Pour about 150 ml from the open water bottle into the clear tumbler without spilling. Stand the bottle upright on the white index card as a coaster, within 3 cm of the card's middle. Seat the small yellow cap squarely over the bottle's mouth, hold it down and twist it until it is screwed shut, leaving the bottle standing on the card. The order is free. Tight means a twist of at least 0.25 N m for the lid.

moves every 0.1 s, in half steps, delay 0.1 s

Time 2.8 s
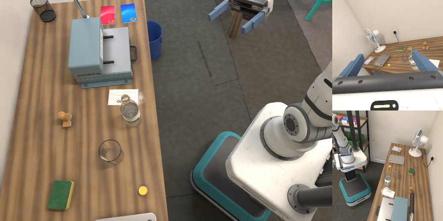C566 R544616366426507433438532572110e601553335

hold
R495504498500502500500
R485512495502504499500
R469524486504508500500
R449540476507512501500
R432554470510516497500
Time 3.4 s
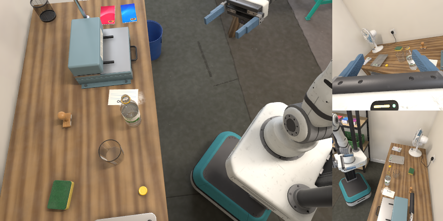C566 R537620364423508437442530575110e600553334

R421564467511518496500
R417568464515516494500
R419570463517514490500
R419570463518510487500
R419570463521508488500
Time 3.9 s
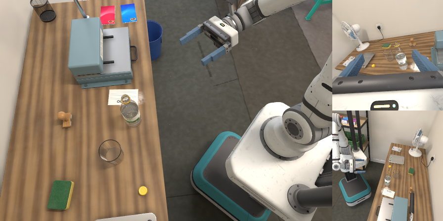C566 R517637355417521449453523585110e593553333

R419572463523506487500
R419572463524506486500
R421572462526504485500
R421572462528502484500
R425568465526500485500
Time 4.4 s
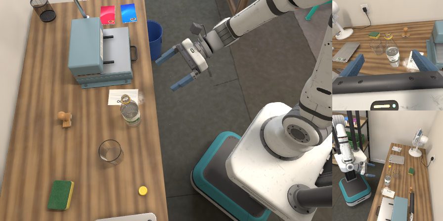C566 R496656345419540458458510590110e581556333

R431562468524500486500
R447548475519500489500
R463532484514500492500
R480516493
R494508497503500498500
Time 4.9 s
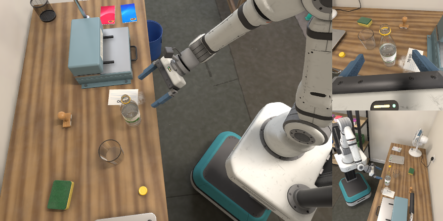C566 R484666340423552464458500591110e573558331

hold
R500498500
hold
R495504498
R490514494500500500492
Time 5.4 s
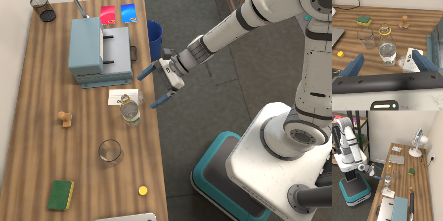C566 R484667340423553465458500591110e572558331

R480530489
R468548484500500500484
R455566477
R447576472500500500491
R446572471
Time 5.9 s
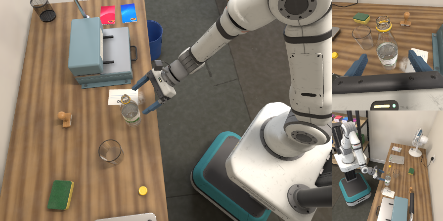C566 R474680335423553465458500591085e557567335

R448560474500502500495
R457542481
R469526486
R483512491
R494504497
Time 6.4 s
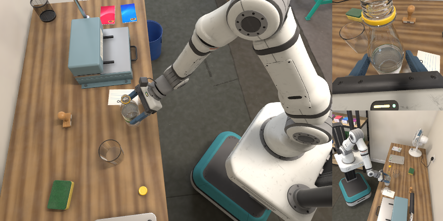C566 R465690330423553465459500591080e546575335

hold
R502500499500500500460
R502498499500500500460
R500498500500500500460
R500500500500500500460
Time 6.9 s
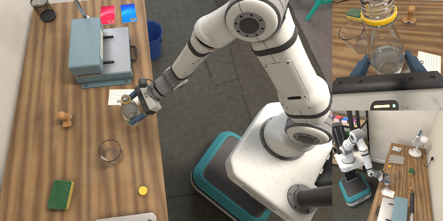C566 R465690330423553465459500591069e545575334

R500500500500500500460
R500500500500500500490
R500500500500500500490
R500500500500500500490
R500500500500500500490
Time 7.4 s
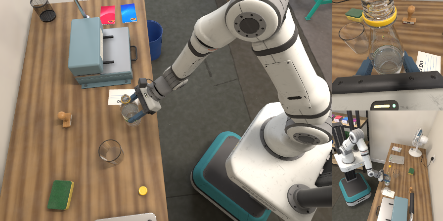C566 R465690330423553465459500591060e545575334

hold
hold
hold
hold
R500488500
R502474499499498498500
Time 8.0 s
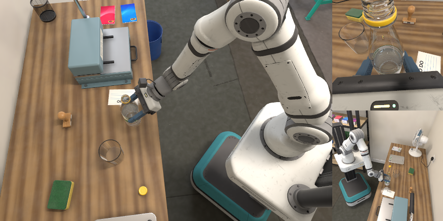C566 R465690330423553465459500591060e545575334

R504456491496494493500
R509450483494492485500
R512466472490488478500
R515490466489484472500
R516506463487482468500
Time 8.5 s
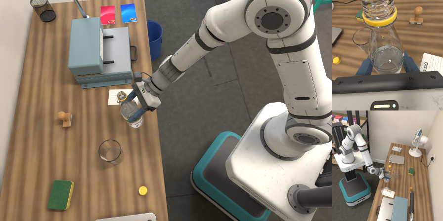C566 R467682326432560457453510588060e552569331

R519510464487482468500
R520510463487482468500
R520508463487482468500
R520508463486484467500
R520506463486484467500
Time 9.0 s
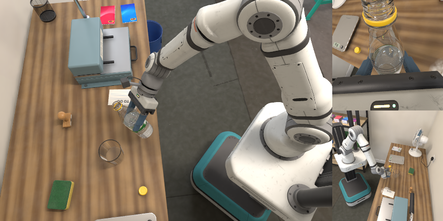C566 R472685315462570439446537576060e548571330

R520508463487482468500
R519506464487482468500
R519506464487482468500
R519504464484482468500
R521506465484482468500
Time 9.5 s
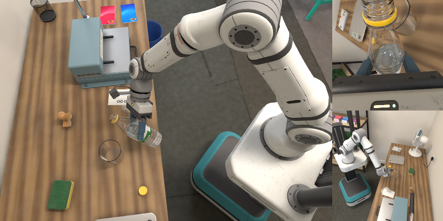C566 R477687306493568427450561562060e540578329

R521504465486484467500
R520502466487484468500
R520502466487482468500
R520504466487482468500
R521504468487482468500
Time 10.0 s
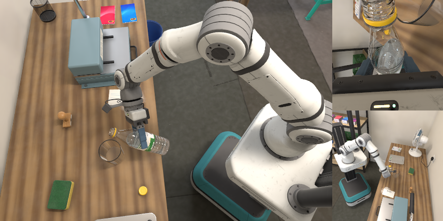C566 R481688298520558421460578548060e532585328

R517502470488484470500
R515500473487486473500
R511498480491490480500
R509498488495494487500
R504498495
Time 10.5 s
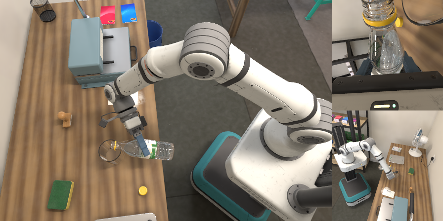C566 R485689291542543420474590535060e524596325

R502500499498500497500
R500500500499500498500
hold
hold
hold
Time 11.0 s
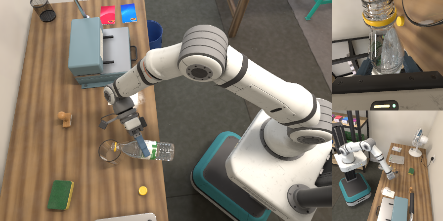C566 R485689291542542420475590535060e523597325

hold
hold
hold
hold
hold
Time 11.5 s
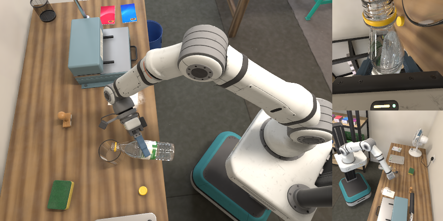C566 R485689291542542420475590535060e523597325

hold
hold
hold
hold
R500494496499500494500
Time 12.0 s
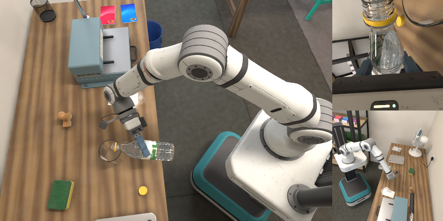C566 R485689291542542420475590535060e523597325

R498492492500500488500
R501488493499500482500
R502486496500500479500
R503484501499500478500
R503484501500500479500
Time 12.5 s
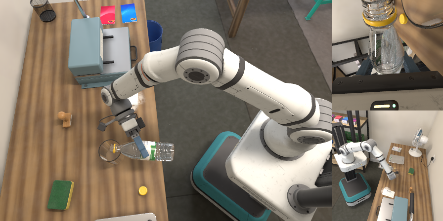C566 R485687290547536420487593534060e522599324

R502486499499500482500
R502488499499500487500
R500490500500500491500
R500494500500500496500
R500496500500500496500
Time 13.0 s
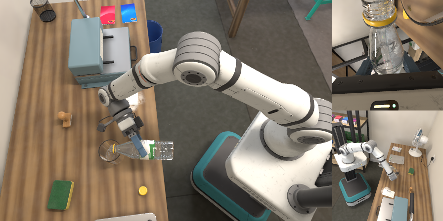C566 R486684290551530420498594534060e520601324

R500496500
hold
hold
R502496499501500497500
hold
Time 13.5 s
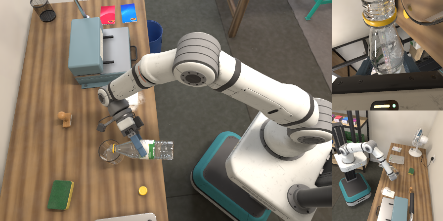C566 R486684290552529420500594534060e520601324

R500496500
R501496502499500498500
R501496502
R500496500501500497500
R500496500501500497500
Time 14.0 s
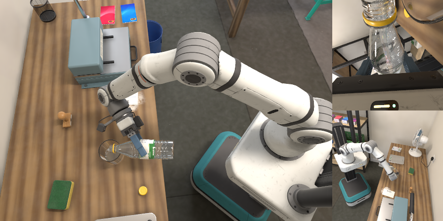C566 R486683290552528420501594534060e520601324

R500496500
R500496500499500498500
R500496500
R500496500499500498500
R500496500499500498500
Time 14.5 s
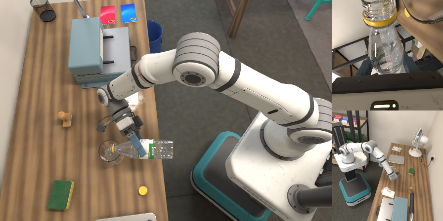C566 R486682290553528420503594534060e520601324

R500496500501500497500
R500498500501500497500
R502498499
R502496499499500498500
R500496500
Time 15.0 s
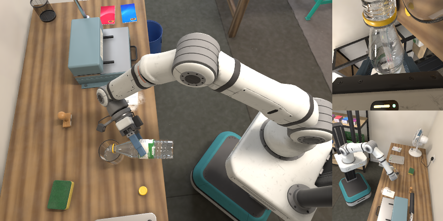C566 R486682290553527420504594534060e520602324

R500496500501500497500
hold
R500496500499500498500
R500496500499500498500
hold
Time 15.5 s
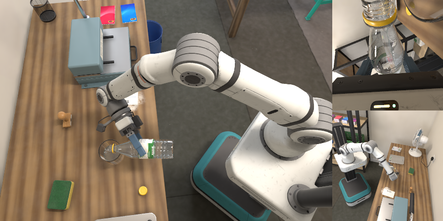C566 R485681290554526420506594534060e520602324

R501498502501500497500
hold
R500498500
hold
hold
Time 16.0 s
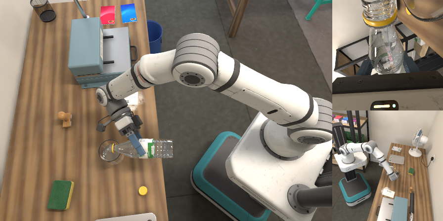C566 R485681290554525420507594534060e520602324

R500500500498500501500
R503508501499500510500
R503518501499500519500
R502524499501500530500
R498528501500500537500
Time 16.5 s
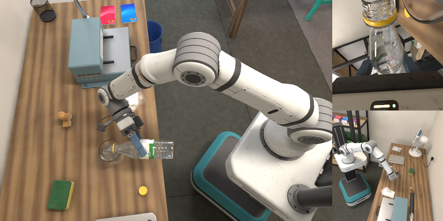C566 R486684290551531420496594534060e521601324

R498524501501500534500
R498518501501500527500
R497508499
R498502501500500504500
hold
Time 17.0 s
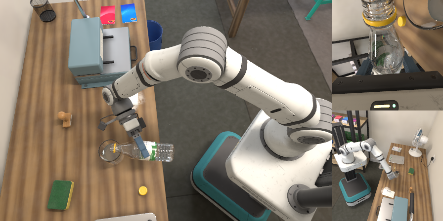C566 R485688290544541420478591534060e523597324

hold
hold
hold
hold
hold
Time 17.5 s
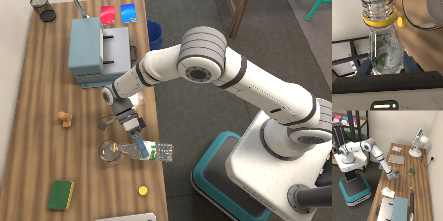C566 R485688290544541420478591534060e523597324

hold
hold
hold
hold
hold
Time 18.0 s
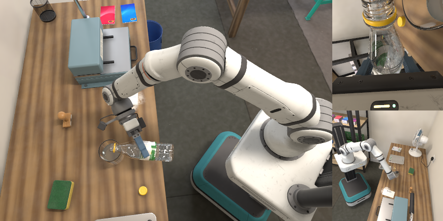C566 R485688290544541420478591534060e523597324

hold
hold
hold
hold
hold
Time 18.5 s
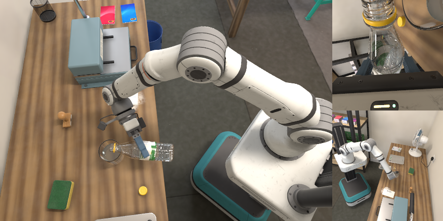C566 R485688290544541420478591534060e523597324

hold
hold
hold
hold
hold
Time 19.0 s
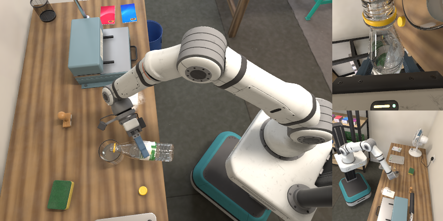C566 R485688290544541420478591534060e523597324

hold
hold
R498500505502502503500
R494498513504504507500
R486496528508510514500
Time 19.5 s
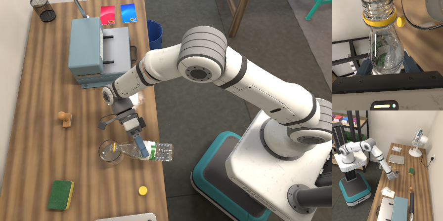C566 R485689291542542420476591535060e523597324

R479498540512514521500
R474496552513518527500
R472496555514520529500
R471494558517520530500
R471494558517520530500
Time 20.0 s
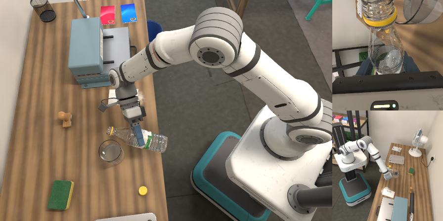C566 R478688304517559421463578551060e531588330

R470494556517520530500
R469494559515520531500
R469494559517520530500
R469494559517520530500
R469492559517520530500
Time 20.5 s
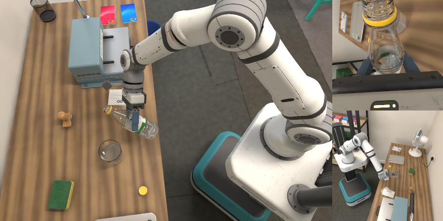C566 R470687319486570430455558568060e539580334

R470492561515520531500
R470490561515520531500
R470490561517520530500
R470490561517520530500
R470490561517520530500
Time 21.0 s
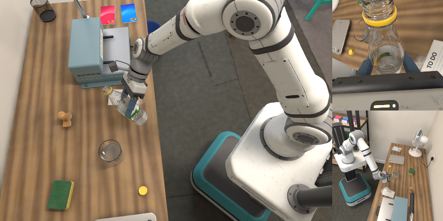C566 R462685334456571446456535582060e546576337

R471490562515520531500
R471488562515520531500
R473488561515520531500
R472488560517520530500
R473494557514520529500
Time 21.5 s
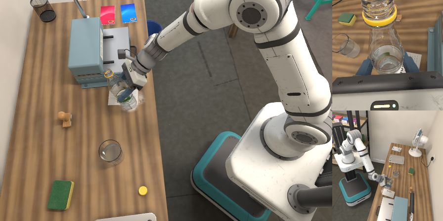C566 R455682349432563463464514592060e548575340

R475504553513518527500
R483522539509512520500
R490536522506508510500
R495538507
R498530501501500502500
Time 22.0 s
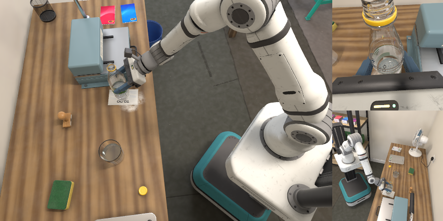C566 R451687359419554478474500596060e545579344

R502516499
hold
hold
R500502500500500500530
hold
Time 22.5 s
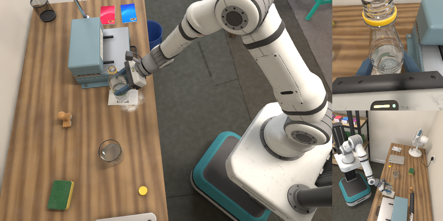C566 R451690359418553477473500596060e543582345

hold
hold
hold
hold
hold
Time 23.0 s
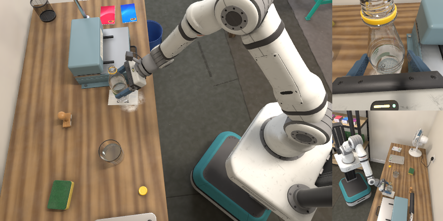C566 R451690359418553477473500596090e543582345

hold
hold
hold
R513492502
R526482506
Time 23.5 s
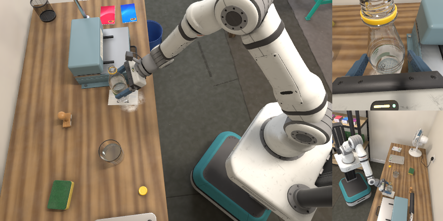C566 R451690359418553477473500596090e543581345

R551466513
R570454518500498500500
R588448510506490499500
R594452495513480499500
R581470468524466498500
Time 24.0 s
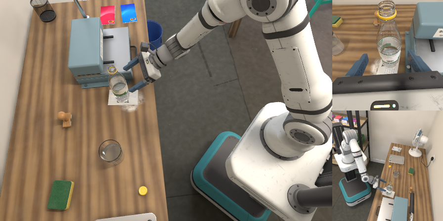C566 R467680362419554476469497595090e554573345

R561492445533452497500
R544508431536444498500
R537512428536442498500
R534512430535442501500
R529512430533440502497
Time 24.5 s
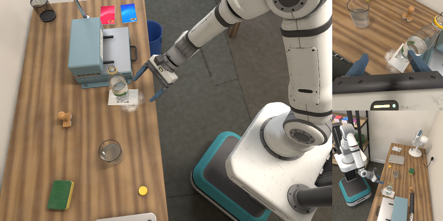C566 R481679347434564461433473569090e562566340

R523514432531438503500
R520512434531438506500
R516510436530438508500
R515510437528436509497
R510512437528436509500
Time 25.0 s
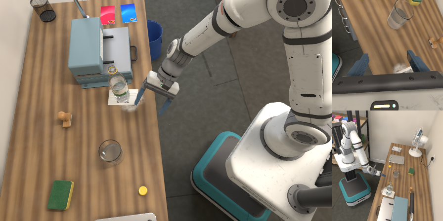C566 R486683328457575450411455509084e560564332

R507512436528434509500
R506512437527434510500
R505512440525434511495
R501512442523434512500
R500510440524432514500
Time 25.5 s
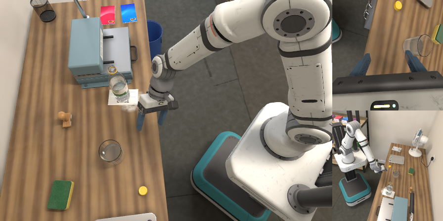C566 R488686313479584450428452449079e556565324

R498510439524430514500
R496510440522430515495
R496510440521430513500
R497512442520430514497
R496510440520430514500
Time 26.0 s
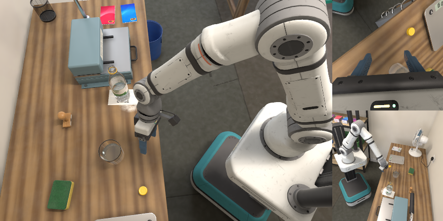C566 R487689297496592461479461410071e551566313

R494510441520428514500
R492510442520428514500
R494512441520428514495
R494510441520428514500
R493510439519426512497
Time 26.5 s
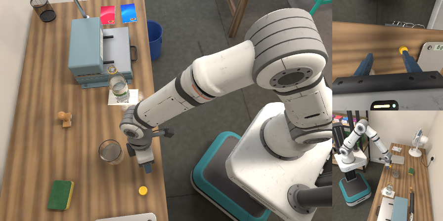C566 R485692282504598479543479412066e548569301

R491510440519426512500
R490510441519428512500
R491508443516432512500
R491508448515438510497
R493506463511454507500
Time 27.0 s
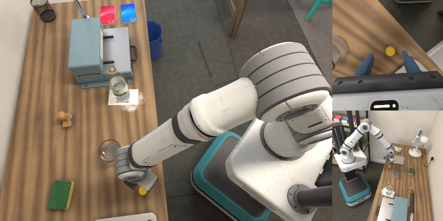C566 R483694268502600496588497452060e546572289

R495504475507470505500
R499500489
hold
R500500500500500500500
hold
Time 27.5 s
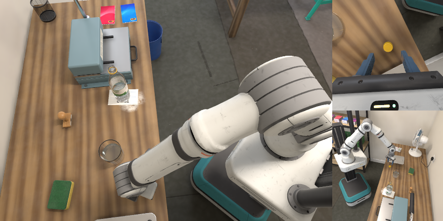C566 R482695264500600500593500464060e546572286

R500502500500500500497
R500510500500500500497
R502522499
R500544496500500500495
R499562494500500500490
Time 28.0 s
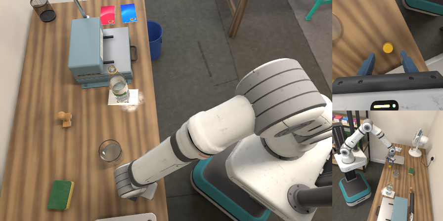C566 R482699264500600500593500465054e544575285

R499568494
R501562497500500500497
R502546499
R500530500
R500514500
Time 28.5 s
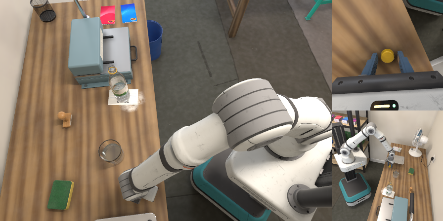C566 R482713263500600500593500465044e537582282

R500504500
hold
R500500500500500500460
R500500500500500500460
R500500500500500500460
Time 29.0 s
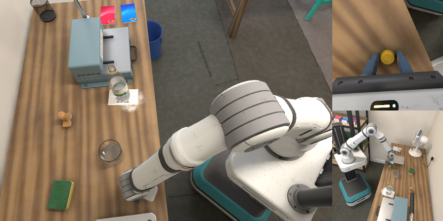C566 R482714263500600500593500465033e537582282

R500502500500500500467
hold
hold
hold
hold
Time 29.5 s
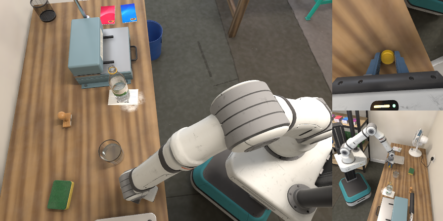C566 R482714263500600500593500465031e537582282

R500488500
R500472500500496500500
R499444503500486500500
R498424513500474500500
R489414538499470498500
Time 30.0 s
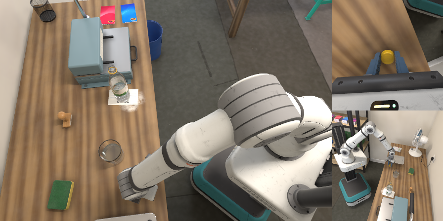C566 R482704264500600500596500473031e541577285

R482420565501472497500
R477428585500478496500
R476436592501482497500
R474440595501484497500
R474442595501484497500
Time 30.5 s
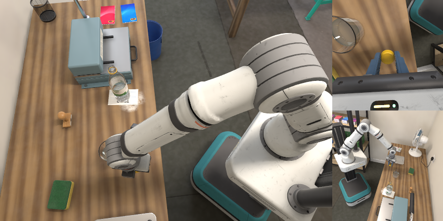C566 R476686284502600500600498493031e547569297

R474444595501484497500
R474442595500484500500
R474442595500484500500
R474442595500484500500
R474444595500484500500
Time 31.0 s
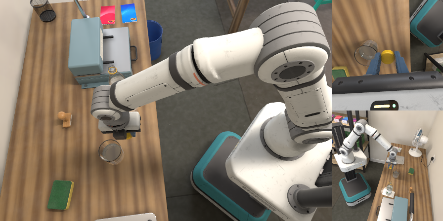C566 R470672306503600499600497506031e549567306

R474444595501484502500
R474444595501482502500
R474444595499482503500
R471450599499482503500
R472458601501480502500
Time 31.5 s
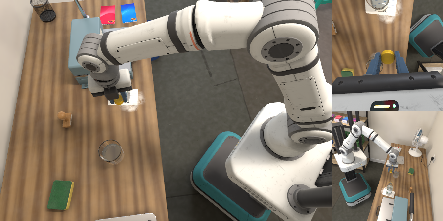C566 R463657334501600499597499523031e549568318

R473476598501480502500
R474492588501484502500
R482502565501488502500
R489504541
R495502519501496502500
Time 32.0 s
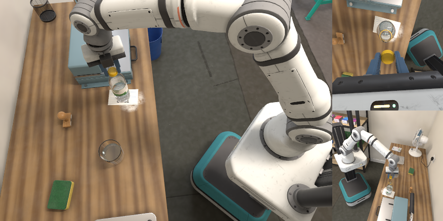C566 R458654352501600499594500535031e544573326

hold
hold
R501500497
hold
hold
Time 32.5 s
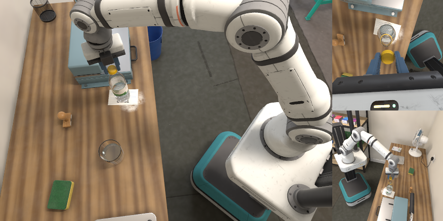C566 R457654354500600500593500536031e544574327

R496502514
R490504527
R487510533
R487512526
R493514516
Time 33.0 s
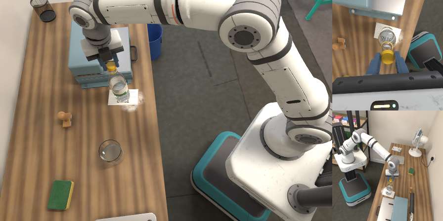C566 R455656359500600500593500536031e541577330

R497514506
R500516500
R502516499
R502516499
R500516500
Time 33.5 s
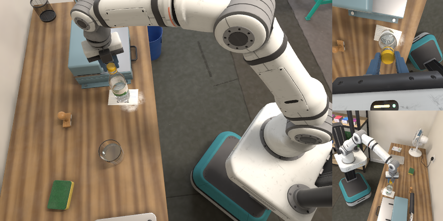C566 R455660360500600500593500536031e540578330

R500522500
R500528500
R500530500
R500526500
hold
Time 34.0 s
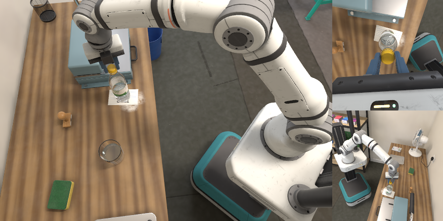C566 R455661360500600500593500536031e539579330

hold
R500516500499532498500
R500516500500566500500
R500516500500594500500
R500516500499608498500
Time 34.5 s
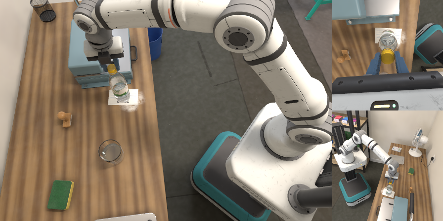C566 R455661360499600500600501498031e540578330

R500516500499616498500
R502516499500618500500
R502516499500618500500
R500516500499616498500
R499516498499616498500
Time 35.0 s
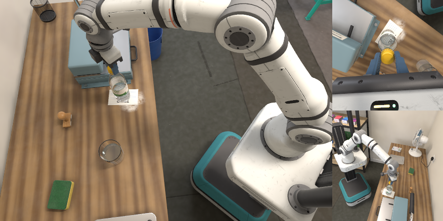C566 R455662360499600500560501420031e540578330

R499516498499618498500
R499514498500618500500
R499514498500618500500
R499514498500616500500
R500514500500616500500
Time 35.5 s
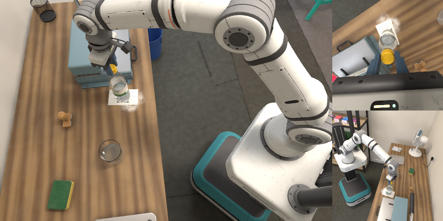C566 R455662359500600500454500411031e540578330

R500514500500618500500
R500514500500618500500
R497514499500618500500
R497514499500618500500
R498512501500618500500
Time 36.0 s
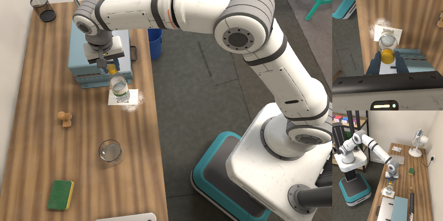C566 R455662359500600500402500483031e539578330

R498512501500614500500
R498512501500604500500
R500514500500588500500
R500518500500568500500
R500524500500552500500
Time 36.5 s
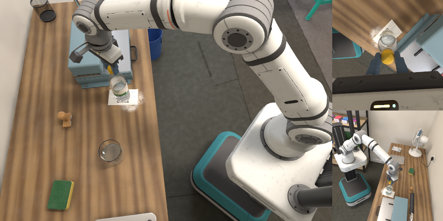C566 R455662359500600500427500568031e539579330

R498528501500542500500
R498534501500540500500
R498536501500542500500
R500540500499542498500
R500540500499540498500
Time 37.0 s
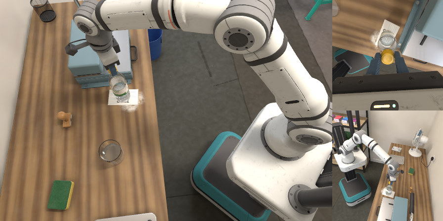C566 R455662360499600500452499588031e539579330

R498542501499538498500
R498542501499534498500
R498542501498528497500
R500542500498518497500
hold
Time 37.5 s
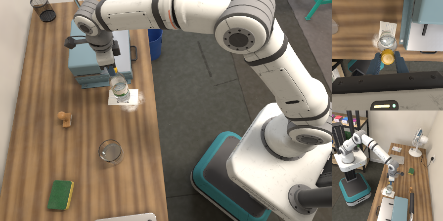C566 R455662360499600500478499597031e539579330

hold
hold
R500522500
R500504500498504497512
R500500500
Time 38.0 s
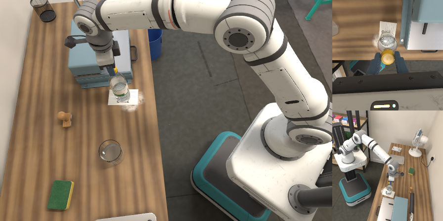C566 R455662360499600500479500598030e539579330

hold
R500498500500500500500
R500496500500500500505
R500488500
R502472499500500500514
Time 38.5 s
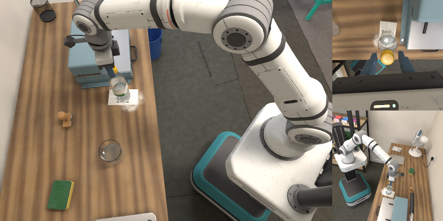C566 R455662360500600500480500598047e539579330

R506444499
R518424495500500500519
R539424487
R557438479500500500510
R554458481
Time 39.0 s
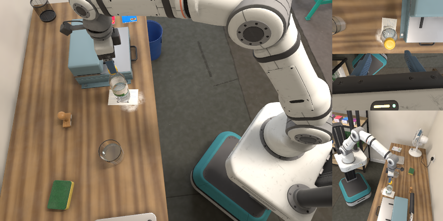C566 R462646357500600500480500598080e548570327

R537474488
R516490496
hold
hold
hold
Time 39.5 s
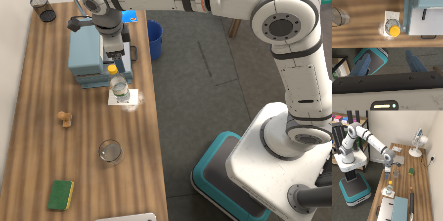C566 R466642356500600500479500598080e553567326

hold
hold
hold
hold
hold
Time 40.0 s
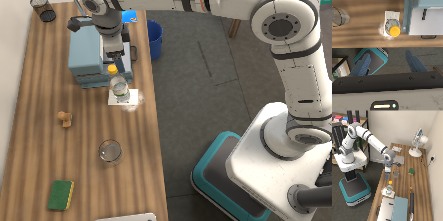C566 R466642356500600500479500598080e553567326

hold
hold
hold
hold
hold
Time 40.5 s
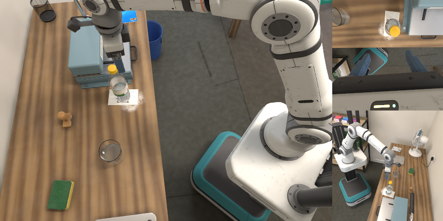C566 R466642356500600500479500598080e553567326

hold
hold
hold
hold
hold
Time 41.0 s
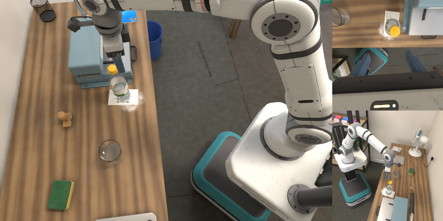C566 R466642356500600500479500598080e553567326

done
